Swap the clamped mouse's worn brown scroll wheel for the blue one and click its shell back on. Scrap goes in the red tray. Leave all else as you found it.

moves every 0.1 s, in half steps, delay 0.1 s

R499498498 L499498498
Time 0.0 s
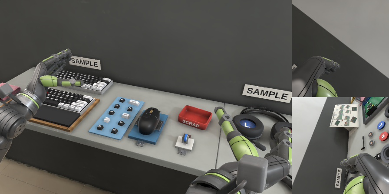C531 R545560330517484597595531488096t515488623i521606624m504606625r487607622l472604602e518627249 L449574411589491544544542420096t515512623i521394624m504394625r487393622l472396602e380643331

B502505502
B508516507
B514530512
B519541516
B520545518
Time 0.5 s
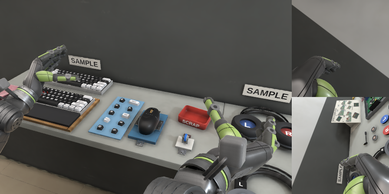C531 R541560341515484598595531491096t515488623i521606624m504606625r487607622l472604602e516627258 L443574419588491547546542422096t515512623i521394624m504394625r487393622l472396602e376643337

B518540516
B514530512
B507515506
hold
hold
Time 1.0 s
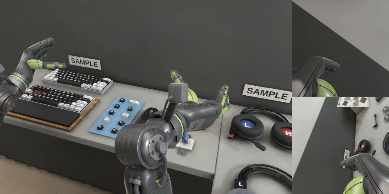C531 R530560366510484598595530495096t515488623i521606624m504606625r487607622l472604602e509627281 L429575439586492550549542423096t515512623i521394624m504394625r487393622l472396602e365643354

hold
hold
hold
hold
hold
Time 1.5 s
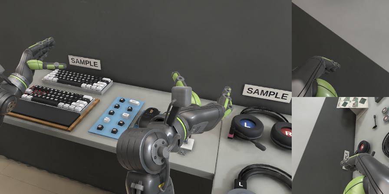C531 R531560364510484598595530495096t515488623i521606624m504606625r487607622l472604602e510627281 L429574438586491550549542424096t515512623i521394624m504394625r487393622l472396602e365643353

hold
hold
Lr500504501
Li501500500m501500500r500524499l501512505
Li502500500m502500500r501558481l505543504
Lr502560455l507563481
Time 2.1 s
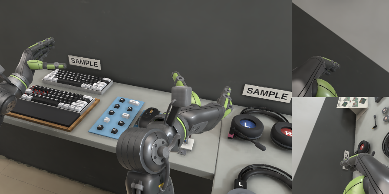C531 R531560364510484598595531495096t515488623i521606624m504606625r487607622l472604602e509627281 L429574438586491550549542424096t515512623i521394624m504394625r487401622l472398604e365643353

Li502500500r502539451l505551456
Ll503523458
Lr501501488
Ll500498493
Lr501500498l500499496
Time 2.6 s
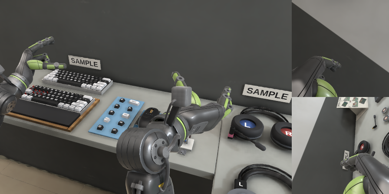C531 R531560364510484598595531495096t515488623i521606624m504606625r487607622l472604602e510627281 L429574438586491550549542424096t515512623i524395624m506394625r490461571l479462564e365643353

Ri499500500m500490500r500497501 Lr500499496l500499496
Ri497500500m500466493r500476499l501488505
Ri495500500m501445471r501442481l504457504
Ri495500500m502450457r502440455l507437481 Lr500500499
Rm502472461r503461449l506449456
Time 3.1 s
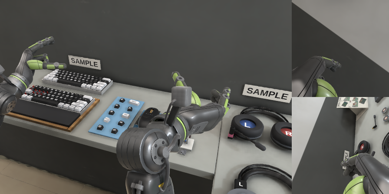C531 R531560364510484598595531495085t515488623i518605624m505571617r487578620l473588608e510627281 L429574438586491550549542424096t515512623i524395624m506394625r490460567l478461560e365643353

Rm501492479r502489464l503477458
Rm501497492l500498475
Rm500500495l500501494
Rm500500496r500500498l501500498
Rl501500498
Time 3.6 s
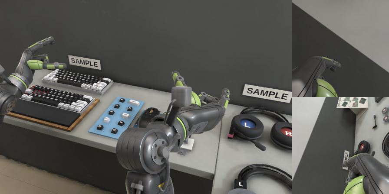C531 R531560364510484598595531495072t515488623i515605624m506543576r490540568l478538563e510627281 L429574438586491550549542424096t515512623i524395624m506394625r490460566l478461559e365643353

hold
hold
hold
Rl500501499
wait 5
Rt500501501i500498501 Lt500499500i500501500m500501500
R501498502499498498500t500512502i500483502 L508500499499504503500t500488501i500513501m500512500
R503500503497494497500t500512501 L519502498498508505500i500508501
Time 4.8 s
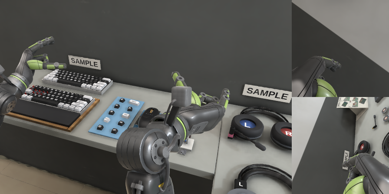C531 R531560364510484598595530495067t515490624i515601625m506543575r490540566l479539560e510627281 L430574437587492549548542423096t515509624i524399625m506397625r490460566l478461559e365642354

R507502506494488492500t500513501i500487500 L538504497495516509500t500493501i500506500m500511500
R510506509491484489500t500508500i500491499 L556506494493524514500t500496500i500503500
R515510515487478486500i500489500 L571510489493532520500t500489501i500507501m500505500r500500499
R519512518486474482500t500503498i500488500 L582512484496538526500t500497500i500503500m500501500
R519512520485470480500t500508499i500495500 L585512479500542530500
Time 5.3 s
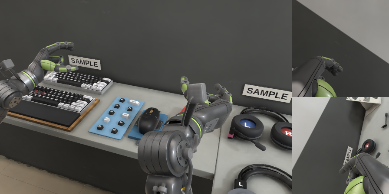C531 R533563368491494599598519510042t515504625i515579626m506543575r490540566l479539560e516622271 L447578434596508527521543412070t515495625i524409626m506409625r490460566l478461559e356635371

R519514520483470481500t500511500i500496500 L581512476503542533500
R519514520483470481500t500512500 L578510473508542534500i500499500e463406607
R519516520483470481500t500503500i500494499 L574510471510542533500t500501500e476398602
R519516520483472481500t501517497i502479495m500500497r500500498l500500498 L567512469513540531500
R519514520486472482500t500501500i500499500m500500499r500501500l500499500 L565512468518540532500
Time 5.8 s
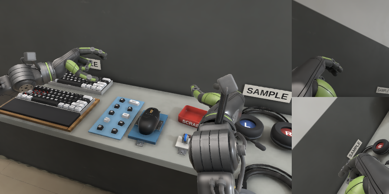C531 R538568374465514593594505535023t515518624i516569624m506543574r490540566l479539559e526610261 L468582426593537492473549417075t515498625i524408626m506408625r490460566l478461559e349611398

R517514519486474482500t501518497i502487497m500500499r500500498l500500499 L558512469520540533500
R516514517487476484500t499496501i498512502m500500502r500500501l500500501 L555512470520538533500
R513514514487478486500i499508501 L549510473521536528500
R513512514487478486500 L545510472522534526500
R512514517487478486500 L541510474524534527500
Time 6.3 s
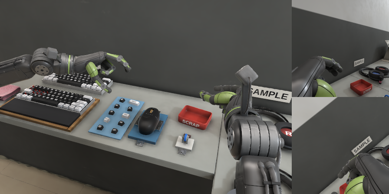C531 R542574379448531580583498555022t515521624i515573625m506543574r490540566l479539560e532600262 L482588418572564473434549443076t515499625i524408626m506408625r490460566l478461559e358590412

R510514518487478484500 L541512474524534527500
R512516519487476484500 L539514475524534527500
R513518521487474484500 L539516475527536528500
R513518521486474482500 L539514479529536527500
R512520523485474480500 L538514482529536527500
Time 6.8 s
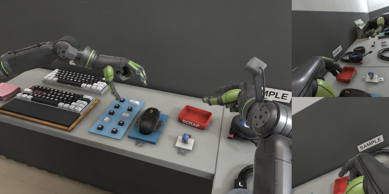C531 R546579384437549561568495574024t515520624i515574625m506543574r490540566l479539560e534595274 L492593412542586473410538480076t515499625i524408626m506408625r490460566l478461559e377582417

R512522523485472480500 L532516484529534527500
R513524525482470479500 L531514487529534527500
R512524523482472479500 L531514491527534528500
R511522521486474482500 L531510496525532524500
R509520520487476484500 L528506499525530522500
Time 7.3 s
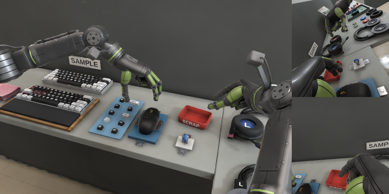C531 R550587389435568535545497589024t515520624i515574625m506543574r490540566l479539560e534586291 L501598409512599488403514518076t515499625i524408626m506408625r490460566l478461559e399574415

R507518517489480485500 L525504502523528518500
R506520515493488490500 L526504500516520513500
R508520514496494495500 L526508495509512507500
R507516510 L521508493
R501508508 L515506494
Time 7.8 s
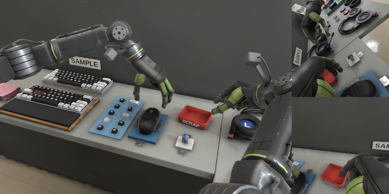C531 R553593393437574523534500594024t515520624i515574625m506543574r490540566l479539560e531579302 L508601409500600499406500535076t515499625i524408626m506408625r490460566l478461559e414570410

R499504503 L507502497502500499500
hold
R497498499
hold
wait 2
R495496498 L495496498
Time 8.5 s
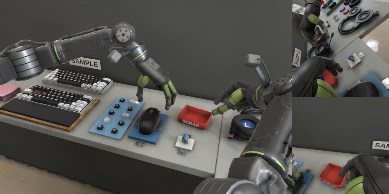C531 R553594394437574523535500594024t515520624i515574625m506543574r490540566l479539560e531579302 L509601409500600500406500535076t515499625i524408626m506408625r490460566l478461559e415570409

R493494499
hold
hold
hold
L494510501t500496500i500502500m500502500
L488524503499498498500t501480500i499509500m500510499r500500498l500500498
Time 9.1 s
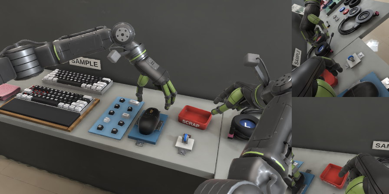C531 R552593394437574523535500594024t515520624i515574625m506543574r490540566l479539560e531580302 L508601409500600500406500535075t515499625i524408626m506408625r490460566l478461559e414570409

L483540507t500493500i500503500m500504500r499500500l501500500
L482550508500498500500t501476497i499513499m500513498r500500498l501500499
L486552504500498500500t499509500i500498500m501497501r500500501l500500501e486524504
L494544501r500500501e494518501
L496534500m500493501
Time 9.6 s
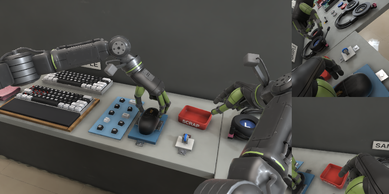C531 R552593394437574523535500594024t515520624i515574625m506543574r490540566l479539560e531579302 L505614411500600500406500533053t515484625i523416625m506417625r490460565l479461559e410577411

L497524499
L497512499
hold
hold
Lt501498500i500504500m500505500
hold
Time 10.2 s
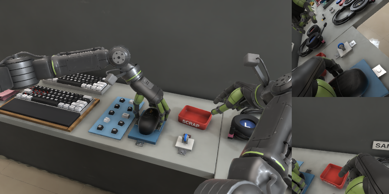C531 R552593394437574523535500594024t515520624i515574625m506543574r490540566l479539560e531579302 L505618411500600500406500533068t514495625i523412626m506412625r490460566l478461559e409579411

Li500504500m500505500
Lt500497500i500504500m500505500
Li500504500m500505500
Li500505500m500501500
Lt500497500i500505500
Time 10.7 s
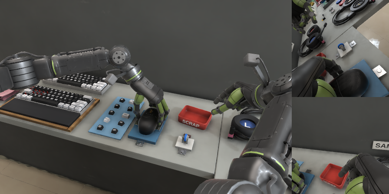C531 R553593394437574523535500594024t515520624i515574625m506543574r490540566l479539560e531579302 L506618410500600500406500533057t515491625i523419626m506418626r490460566l478461559e409579411

Li500499500
Lt500497500
Lt500497500
Lt500496500
Lt500501500
Lt501483498i500509499m500509498r500500499l501500499
Lt502465491i499518497m500518495r500500497l501500497
Lt504452483i498525495m500525492
Lr500500497
Lt505452482i498527494m499527492r500500497l501500498
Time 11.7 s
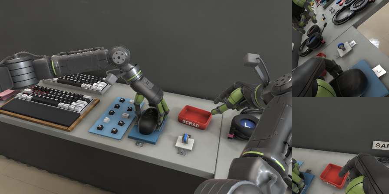C531 R552593394437574523535500594024t515520624i515574625m506543574r490540566l479539560e531579302 L505618411500600500406500533051t515485625i524419625m507419625r490460563l479460557e409579411

Ll501499498
Lr500500497l500500498
Lm499527491r500499497l500500498
hold
Lt505452481r500499498l500499498
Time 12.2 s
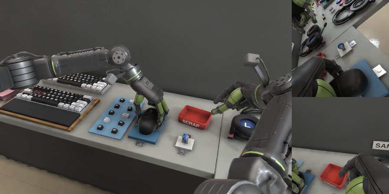C531 R552593394437574523535500594024t515520624i515574625m506543574r490540566l479539560e531579302 L505618411500600500406500533050t515485625i524420625m506420625r490459558l479460553e409579411

hold
L497492499
L497484499r500499498l500499499
L499478498
L499470498
L497470497r499498499
L495482498
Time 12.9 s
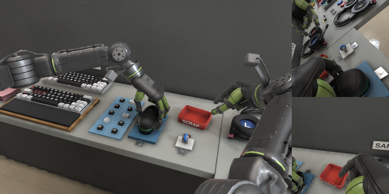C531 R552593394437574523535500594024t515520624i515574625m506543574r490540566l479539560e531580302 L505614410501600500406501533050t515485625i524420625m506420625r490458556l478458551e410577411

L498480501
L498476501
L497472499
R497496497 L497474499
L497482499
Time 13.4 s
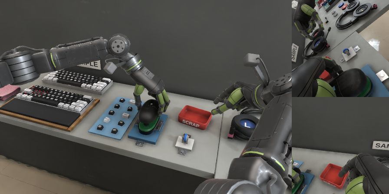C531 R552593394437574523535500594024t515520624i515574625m506543574r490540566l479539560e531579302 L505608410500600500406500533050t515485625i524420625m506420625r489457556l478458551e410574411

hold
hold
hold
R488498503 L489492500504498498500t504455484i497525495m500524492
R475500508 L480482500510496498500t504458486i497523495m500523493
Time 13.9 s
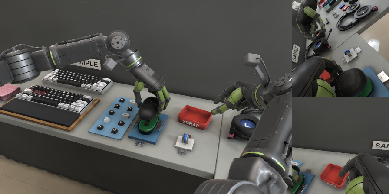C531 R552593394437574523535500594024t515520624i515574625m506543574r490540566l479539560e531580302 L505607410500600500406500533050t515485625i524420625m506420625r489457556l478458551e410573411

R461502515 L470468500518494497500t504460488i498522496m500522494
R448502522 L457462501525492493500t504461488i498521496m499521494
R437504527 L446458501529492492500t503462489e441470521
R430506530500498500500 L438460502532492493500t503463489i498520496m499520494
R426508531e491516508 L432466503534490492500t502464490i498520497m500520495
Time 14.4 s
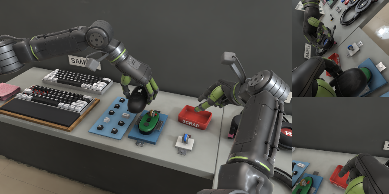C531 R538595401437574523534500594024t515520624i515574625m506543574r490540566l479539560e529586302 L493597412506597525403499526051t516486625i523419625m506420625r489457556l478458551e395567417

R426508531 L427474503535490491500
R428508531 L425478503536490493500
R428508531502498499500 L425482503534490494500t502464490i499519497m500519495
R437510525 L432486503530492494500
R448514520 L441488504526492495500
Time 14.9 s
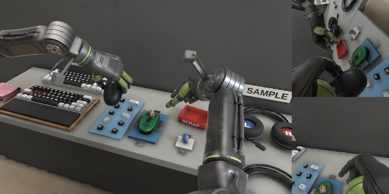C531 R519598409437574522533500594024t515520624i515574625m506543574r490540566l479539560e526590305 L473591415509583555401500516051t516486624i524420625m507420625r489457556l478458551e376564419

R460518513 L458490503518494497500
R471518508 L476494499512496497500
R476520504 L488496498
R477520503 L497498497
R481518502500500500500
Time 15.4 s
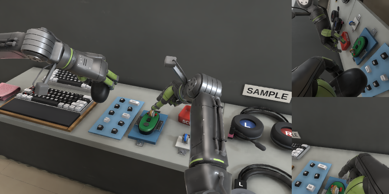C531 R510604412437574522533500594024t515520624i515574625m506543574r490540566l479539560e524594307 L467590416509577564401501513051t516486624i524420625m507420625r489457556l478458551e370564418

R487514499
R492508497
hold
hold
hold
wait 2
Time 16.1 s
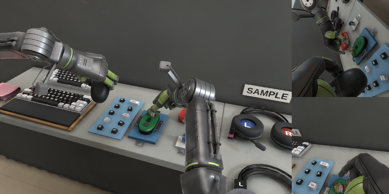C531 R508607412437574522533500594024t515520624i515574625m506543574r490540566l479539560e523596306 L467590416508577563401500513051t516486624i524420625m507420625r489457556l478458551e371564418

R503498497 L501498497
hold
hold
R501498497 L500498496
hold
R499498498t501505500i500496500
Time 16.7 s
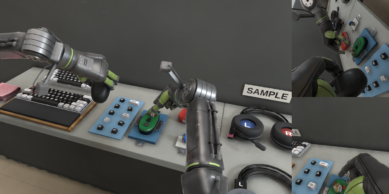C531 R509607412437574522533500594024t515520624i515574625m506543574r490540566l479539560e523596306 L467590416508577563401500513051t516486624i524420625m507420625r489457556l478458551e371564418

R497508503
R495518509t500504500
R495522509t500504500i500497500m500500499r500500499
R493522505t500501500i500499500m500501500r499500500
R496520502t500503500i500497500m500500499
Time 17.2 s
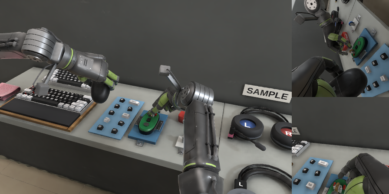C531 R508611414437574522533500594016t515526624i515569625m506543574r490540566l479539560e521598307 L467590416508577563401500513051t516486624i524420625m507420625r489457556l478458551e371564418

R499516498t500499500i499500500m500500501
R499508498500502500500
Ri500501500r501500500
hold
Rt500505500i500496500
hold
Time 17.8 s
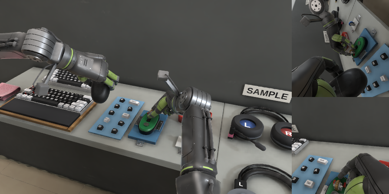C531 R508614415437574523534500594017t515525624i515569625m506543575r490540566l478539560e521599307 L467590415509577563401500513051t516486624i524420625m507420625r489457556l478458551e371564418

Ri500496500
Rt500504500i500495500
Rt500504500
Rt500499500i500499500
Rt500503499i501496499m500500499l500500499
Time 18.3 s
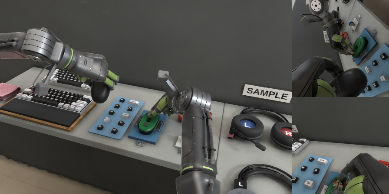C531 R508614415437574523534500594009t515530625i515565626m506543575r490540566l479539560e521599307 L467590416509577563401500513051t516486624i524420625m507420625r489457556l478458551e371564418

Rt500508497i501492497m500500497r500500497l500500497
Rt501512497i502489497l501500497
Ri501490497m500500497r500500497
Rm500500497r500500497l501501498
Rm500500497l501500498
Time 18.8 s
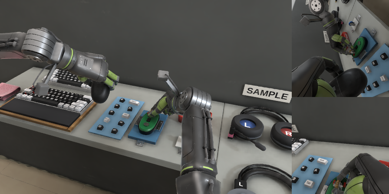C531 R508614415437574523534500594007t515531624i515563625m506544571r491540563l479539557e521599307 L467590416509577563401500513051t516486624i524420625m507420625r489457556l478458551e371564418

Rm500500497r500500497l500500498
R501496497m500500497r499500497l500500498
R501486497
R499474498m500500497r500501497l500501498
R501464497
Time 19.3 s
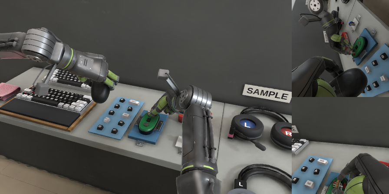C531 R508612415437574522534500594008t515531624i515563625m507544567r490540559l479540553e521598308 L467590416508577563401500513051t516486624i524420625m507420625r489457556l478458551e371564418

R504458498499504498500m500500497r500501498l500501498e510474504
R511458500497514497500
R520460502494524496500
R529468501491528493500m500501499r500502499l500501499
R536474502492532491500
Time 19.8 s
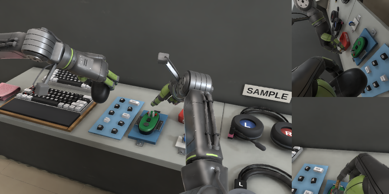C531 R513602415444578528548503588008t515531624i515563625m507544563r490541556l478541551e524591308 L467590415509577563401500513051t516486624i524420625m507420625r489457556l478458551e371564418

R539484505492534491500
R544494505491534493500
R544498507491532493500
R546500506492534491500
R544498505492534491500
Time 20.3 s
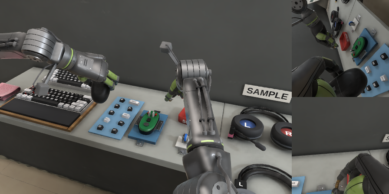C531 R524600418458583536571505570008t515531624i515563625m507545563r490543556l478542551e525586309 L467590416508577563401500513051t516486624i524420625m507420625r489457556l478458551e371564418

R544502505490534491500
R542504506490532491500
R537510506492532491500
R533514506492532492500
R529520503492532492500
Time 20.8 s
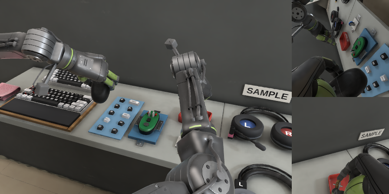C531 R537603420479590539591504541008t515531624i515563625m507545563r490543556l478542551e522581316 L467590416508577563401500513051t516486624i524420625m507420625r489457556l478458551e371564418

R525522502492530492500e482488523
R520524502492526492500
R513520501495520493500
R506518499496516495500
R506510498
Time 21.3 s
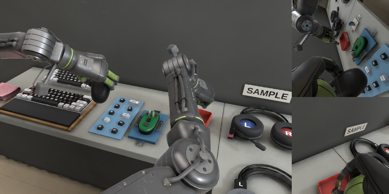C531 R543610421493593537598500519008t515531624i515563625m507545563r490543556l478542551e517580322 L467590416509577563401500513051t516486624i524420625m507420625r489457556l478458551e371564418

R501500497
hold
hold
R500512500
R499526503501502502500
R496536502
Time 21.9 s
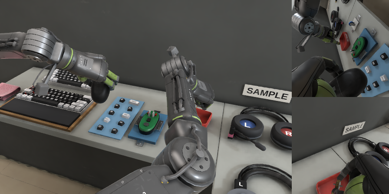C531 R543611421494593537598499518008t515531624i515563625m507545563r490543556l478542551e516580322 L467590415509577563401500513051t516486624i524420625m507420625r489457556l478458551e371564418

R497536499
R499530498
R498522496t501508498i501493498
Rt500503499i500497499
R501500497t500499500i500501500
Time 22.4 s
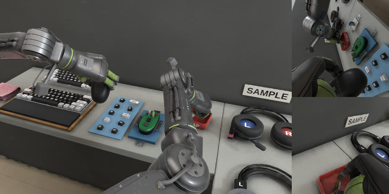C531 R543620422493593537598500517008t515531624i515564625m507545563r490543556l478542551e515585322 L467590416509577563401500513051t516486624i524420625m507420625r489457556l478458551e371564418

R501498497t500497500i500503500
Rt500496500i500503500
Rt500497500
Rt500497500m500499504r500498502l500499501
Rm500500506r500498506l501498505
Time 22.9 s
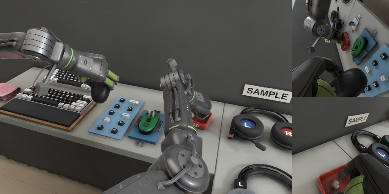C531 R543621422493593537598500517014t515527624i515567625m507545563r490543556l478542551e515585322 L467590416509577563401500513051t516486624i524420625m507420625r489457556l478458551e371564418

Ri500501500m500500506r500500505l500498504
Rm500500504r500499503l501498504
Rm499501503r500500502l500499504
Rm499500502
Rm500500502r500500502
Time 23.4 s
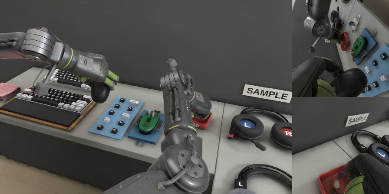C531 R543621422493593537598500517016t515525624i515568625m507544570r491541561l479539556e515585322 L467590416509577563401500513051t516486624i524420625m507420625r489457556l478458551e371564418

R499494498m500500502r500500502l501500502
R499484498m500500502
R501470497m500500502r499500502
R499454494501496502500
R498444490503490503500t500494500i500506500r500500502
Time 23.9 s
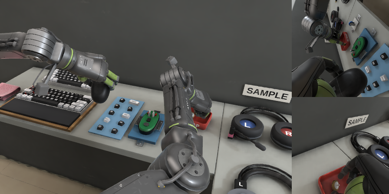C531 R543616422493593537598500518016t515525624i515569625m506544573r490541565l479539560e516583322 L467590416509577563401500513051t516486624i524420625m507420625r489457556l478458551e371564418

R498442481506482504500m500500501
R499448472507472506500e539490459
R497456467508468508500
R494464461510466509500
R492476456510466509500
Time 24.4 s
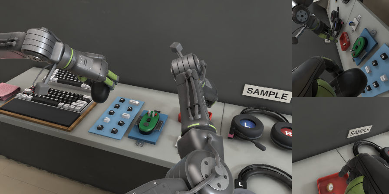C531 R541603416480590539592503539024t515520624i515575625m506544574r490541566l479539560e525582311 L467590415509577563401500513051t516486624i524420625m507420625r489457556l478458551e371564418

R492484451510466509500
R491490447508466509500
R492494445508468509500
R490498446509468507500
R491500449509466507500
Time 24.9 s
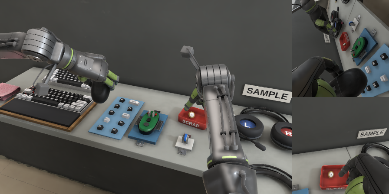C531 R538600402461584537575505566025t515520624i515575625m506544574r490541566l479539560e532587294 L467590415509577563401500513051t516486624i524420625m507420625r489457556l478458551e371564418

R492508456508466509500
R494514459508468509500 Lt503465491m499519495
R494520466509470507500
R495522472509472505500
R494528476507474506500
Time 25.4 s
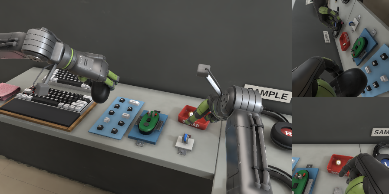C531 R536604391445578530551502586025t515520624i515575625m506544574r490541566l479539560e533593285 L467590415508577563401500513051t516486625i524420625m507420625r489457556l478458551e371564418

R496530480507476506500
R496526484504480505500
R496518491503486503500e498506501
R496510495503492501500
hold
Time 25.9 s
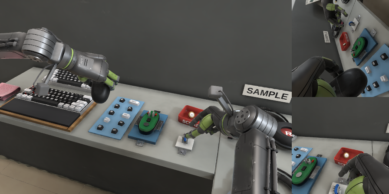C531 R535611387437575523534500594025t515520624i515575625m506544574r490541566l479539560e532596284 L467590415508577563401500513051t516486625i524420625m507420625r489457556l478458551e371564418

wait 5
R497498499
hold
hold
hold
R495508504t500505500i500496500 Lt501465491
R491518510
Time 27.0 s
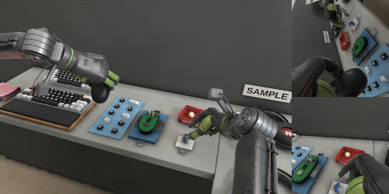C531 R534611387437574523534500594024t515520624i515575625m506544574r490541566l479539560e532597284 L467590415508577563401500513051t516486625i524420625m507420625r489457556l478458551e371564418

R491524510498500501500i500496500
R494524507t500503500i500497500r500500499
R496522502t501507499i501493499m500500498r500500498l500500498
R497518499t500501500i500498500m500499500r500499500l500500499
Rt500498500i500501500m500500501l500500501
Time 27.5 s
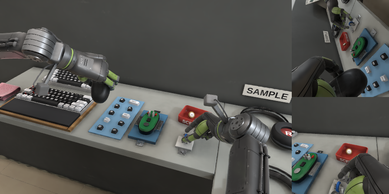C531 R533618389437574522534501594013t515528624i516567625m506544573r490541565l479539559e530599286 L467590415508577563401500513051t515486624i524420625m507420625r489457556l478458551e371564418

Rm500500501l500500501
Rt500503500i500497500
Rt500504500i499496500
R499498498
Rt500503500i500496500
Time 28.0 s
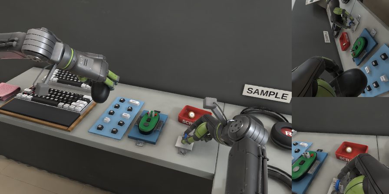C531 R533618389437574522534501594012t515528624i516567625m506544574r490540566l479539560e530600286 L467590415508577563401500513051t515486624i524420625m507420625r489457556l478458551e371564418

Rt500503500i501496500
Ri500498500 Lt503464491
Ri500497499
Rt500506498i500493498m500500498r500501498l500501498
Rt501510497i502489497m500500497r500500497l501500497
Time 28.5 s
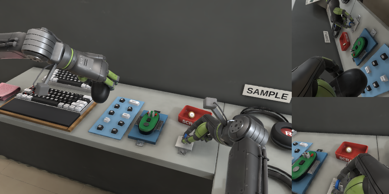C531 R533618389437574522534501594009t515529624i515564625m507544574r490540566l479539559e530600286 L467590415508577563401500513051t515486625i524420625m507420625r489457556l478458551e371564418

Rm500500497l501500497
Rt501511497i502489497m500500497r500500497l501500497
Rm500500497r500500497
Rm500500497l500500498
R497496499m500500497r500500497l500500498
R498484501
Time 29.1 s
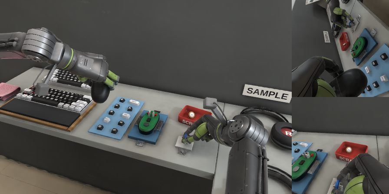C531 R533618389437574522534501594008t515530624i516563625m507544568r491540561l479539555e530600286 L467590415508577563401500513051t515486625i524420625m507420625r489457556l478458551e371564418

R500472500i501490497m500500497r499500497l500501498
R498464501
R494458502m500500497r500501498l500501498
R484452513
R469452529
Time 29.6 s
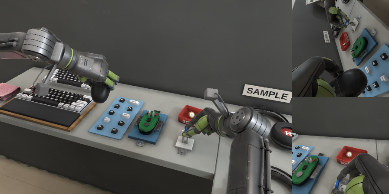C531 R533610390437574522534501594008t515530624i515563625m507544564r490540557l479541552e531596288 L467590415508577563401500513051t515486625i524420625m507420625r489457556l478458551e371564418

R452466545m500501499r499502499l500501499
R439482556
R434490560e482492549
R436494560e480492550
R444496552502500499500e478496546
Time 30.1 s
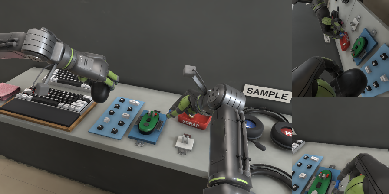C531 R518604404437575522534501594009t515530624i515563625m507545563r490542556l478542551e528593301 L467590416508577563401500513051t515486625i524420625m507420625r489457556l478458551e371564418

R452502545e478500540
R465508530e483502527 L499496498
R479514518 Lt504464491i498518497
R489516509
R491516504
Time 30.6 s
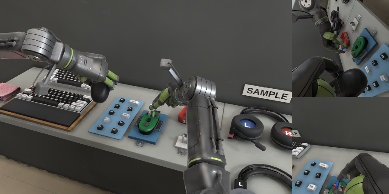C531 R508607414437575522534500594009t515530624i515563625m507545563r490542556l478542551e523594307 L467590416509577563401500513051t516486625i524420625m507420625r489457556l478458551e371564418

R496508500
hold
R499498498
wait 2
R499504498
R499510498
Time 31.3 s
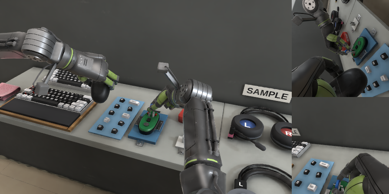C531 R508609415437574522534500594009t515530624i515563625m507545563r490542556l478542551e523595307 L467590416509577563401500513051t517486625i524420625m506421625r489457556l478458551e371564418

R501514497
R501514497
R499512498
R499508498 Lt501464490m499518495
R499508498
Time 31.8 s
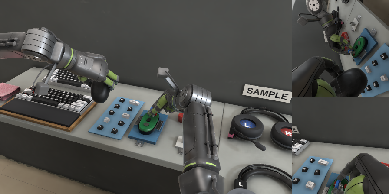C531 R508612415437574522534500594009t515530624i515563625m507545563r490542556l478542551e522596307 L467590416508577563401500513051t517486625i524420625m506421625r489457556l478458551e371564418

R499506498t501508498i501492498r500501500
Rt500503499i500497499
Rt500499500i500501500r500499500
R498498496t500497500i500503500r500499500
Rt500496500i500504500
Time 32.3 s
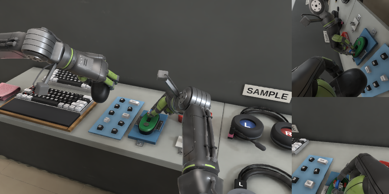C531 R508614415437574522534500594011t515529624i515564625m507545563r490542556l478542551e522597307 L467590416509577563401500513051t516486624i524420625m506420625r489457556l478458551e371564418

hold
Rm500499503r500499502l500499502
Rt500499500i500501500m500499507r500499504l501498505
Rt500499500i500501500m500498507l500499504
Ri500501500m499500506r500499506l500499503
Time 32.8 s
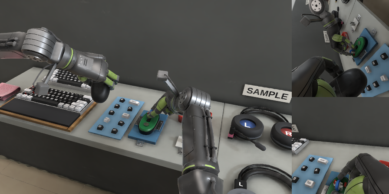C531 R508614415437574522534500594015t515525624i515568625m507544568r490541559l478540554e522597307 L467590416509577563401500513051t516486624i524420625m506420625r489457556l478458551e371564418

Rm499500505l501498503
Rm500500502r500500504
Rm500500502r500500502l501499502
Rr500500502l500500501
Rm500501502l500501501
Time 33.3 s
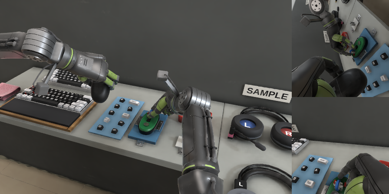C531 R508614415437574522534500594016t515525624i515569625m506543573r490540565l479538558e522597307 L467590416509577563401500513051t516486624i524420625m506420625r489457556l478458551e371564418

hold
Rl500501501
Rl500500501
hold
hold
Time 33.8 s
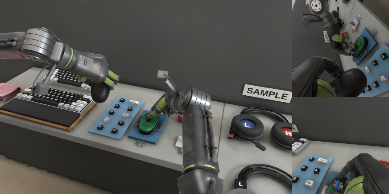C531 R508614415437574522534500594017t515525624i515569625m506544574r490540566l479539559e522597307 L467590416509577563401500513051t516486624i524420625m506420625r489457556l478458551e371564418

hold
hold
hold
hold
hold
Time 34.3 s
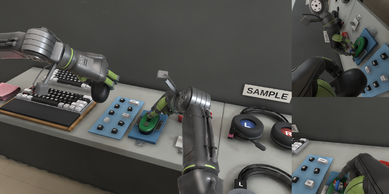C531 R508614415437574522534500594017t515525624i515569625m506544574r490540566l478539559e522597307 L467590416509577563401500513051t516486624i524420625m506420625r489457556l478458551e371564418

hold
R501486497 L509500496496502502500
R503472497 L520502496493504503500t501464491i499518497
R510460493 L535504496486504504500
R523452488 L548506495478506505500
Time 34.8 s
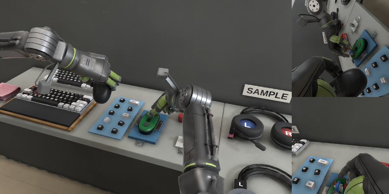C531 R508611414437574522534500594017t515525624i515569625m506544574r490540566l478539559e523595307 L470590415508580560401499515051t515486624i524420625m506420625r489457556l478458551e375564418

R545444479e506486498 L562508493472508505500e555496501
R563442469e522464491 L573510493468510507500
R578454463e528458479 L577512491466510508500
R590466457e522468480 L575514492466510508500
R592478455e515476485 L567516493468510507500
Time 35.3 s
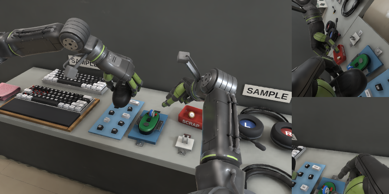C531 R524598407437575522534500594017t515525624i515569625m506544574r490540566l478539559e528587303 L489595413506594534403498523051t515486625i524420625m506420625r489457556l478458551e393565417

R590480455e513472490 L557520495472508505500
R580482459 L542524497476506504500
R570484466 L532526497479506502500
R550488474 L523526499482506503500
R528492484 L520528500482506503500
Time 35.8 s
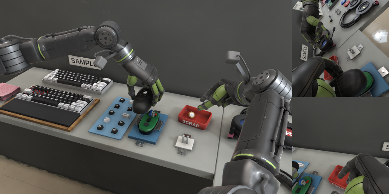C531 R547593397437574523534500594017t515525624i515569625m506544574r490540566l478539559e531580301 L502602411502600510405499531051t514486625i524420625m506420625r489457556l478458551e406570413

R512494493 L513522501486504502500
L508518499492502501500
hold
hold
L497498499500500500500
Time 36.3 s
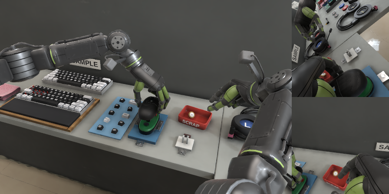C531 R550592395437574522534500594017t515525624i515569625m506544574r490540566l478539559e531579302 L505607410500600500406500533051t514486625i524420625m506420625r489457556l478458551e410572411

hold
Lt504464491
hold
hold
L496496500
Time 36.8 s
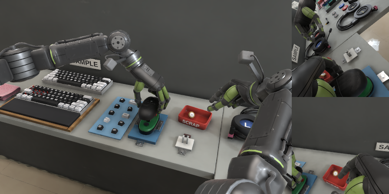C531 R550592395437574522534500594017t515525624i515569625m506544574r490540566l478539559e531579302 L505607410500600500406500533051t515486625i524420625m506420625r489457556l478458551e410572411

hold
L496496502
hold
hold
hold
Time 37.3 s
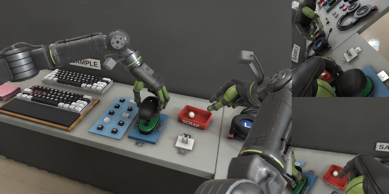C531 R550592395437574522534500594017t515525624i515569625m506544574r490540566l478539559e531579302 L505607411500600500406500533051t516486625i524420625m506420625r489457556l478458551e410572411

hold
hold
hold
hold
hold
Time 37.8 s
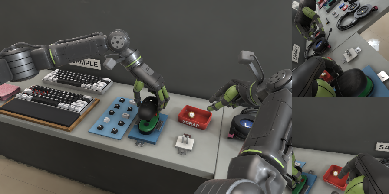C531 R550592395437574522534500594017t515525624i515569625m506544574r490540566l478539559e531579302 L505607411500600500406500533051t516486625i524420625m506420625r489457556l478458551e410572411

hold
L498510496t503462489i498519496m500519494
L498522496498500501500t503460488i498520496m500520494
L499530498
L499530498
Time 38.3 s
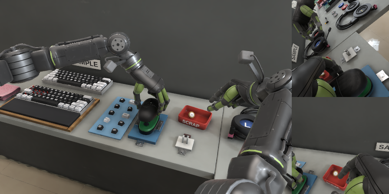C531 R550592395437574522534500594017t515525624i515569625m506544574r490540566l478539559e531579302 L505610410500600499406500533051t515486625i524420625m506421625r489457556l478458551e410575411

L499530498
L497526499
L497518499499500498500
L497514499
L497512499
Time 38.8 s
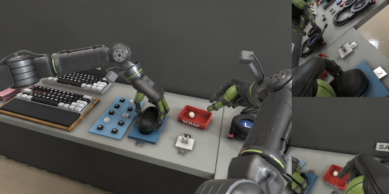C531 R550592395437574522534500594017t515525624i515569625m506544574r490540566l478539559e531579302 L506618410500600499406500533051t515486624i524420625m506421625r489457556l478458551e410579411

L497512499
R497498497 L497518499
L497524499
L497528499
L497530499
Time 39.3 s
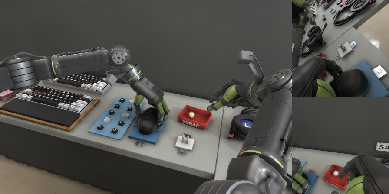C531 R549592395437574523534500594017t515525624i515569625m506544574r490540566l478539559e531579302 L506618410501600499406502533051t515487624i524421625m506421625r489457556l478458551e410579410

L496530500
hold
hold
L495522498
L495516498
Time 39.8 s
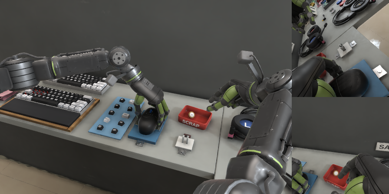C531 R549592395437574522534500594017t515525624i515569625m506544574r490540566l478539559e531579302 L506619410501600499406501533051t515487624i524421625m506421625r489457556l478458551e410579410

L496510500
L495502498
L495498498
L497494497
L497492497
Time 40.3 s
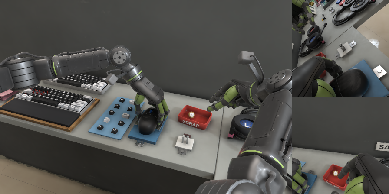C531 R550593395437574522534500594017t515525624i515569625m506544574r490540566l478539559e531579302 L506618410500600499406500533051t515487624i524421625m506421625r489457556l478458551e410579410

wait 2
L497494497t501479497i499510499m500510498
Lt500501500i500501500m500501500
L497486499t500502500i500498500m500498500
L497474497t500504500i500496500m500496500e501482502
L494458496504500498500t500510500i500490500m500490500r500501502l500500502
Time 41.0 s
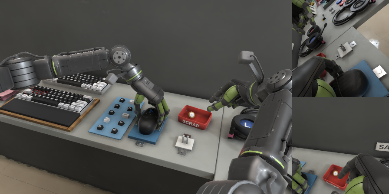C531 R550593395437574522534500594017t515525624i515569625m506544574r490540566l478539559e531579301 L506617410500600499406500533056t515490624i524419625m506419625r489457556l478458551e409577411

L489450494506500499500r501504503l500500503
L480448489514500496500t500505500i500495500m500495500r500501505l500501504
L472448481523500492500t501500500r500501503l501503504
L466446475527500491500t500498500r500499505l501503504
L462446473528500490500r500501505l501501503
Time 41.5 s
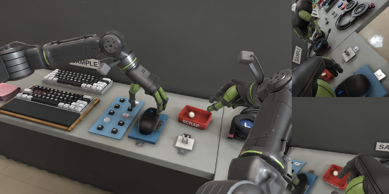C531 R549593395437574522534500594017t515525624i515569625m506544574r490540566l478539559e531579301 L501603408504599513406500533072t515497624i524410625m506411625r490459561l478460556e402570414

L463454474527502491500t500499500r500501505
L468460477525502492500r500500502l501500502
L478470483517500493500r500500501
L485480491509500496500l500500501
L493490494506500498500
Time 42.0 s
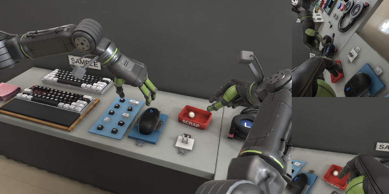C531 R549592395437574522534500594017t515525624i515569625m506544574r490540566l478539559e531579302 L494593403512594533406501534071t515496624i524410625m506411625r490460566l479461560e395565417

hold
L497498499
hold
hold
hold
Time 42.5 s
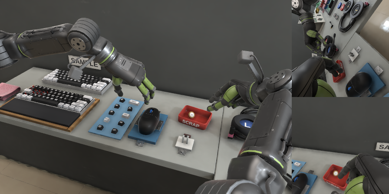C531 R549592395437574522534500594017t515525624i515569625m506544574r490540566l478539559e531579302 L493592402513593535406501534071t515496624i524410625m506411625r490460566l478461560e395565417

hold
hold
hold
hold
hold
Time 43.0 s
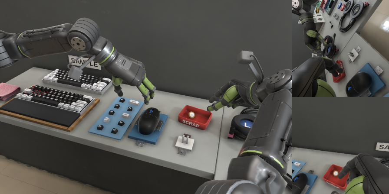C531 R549592395437574522534500594017t515525624i515569625m506544574r490540566l478539559e531579302 L493592402513593535406501534071t515496624i524410625m506411625r490460566l478461560e395565417

done
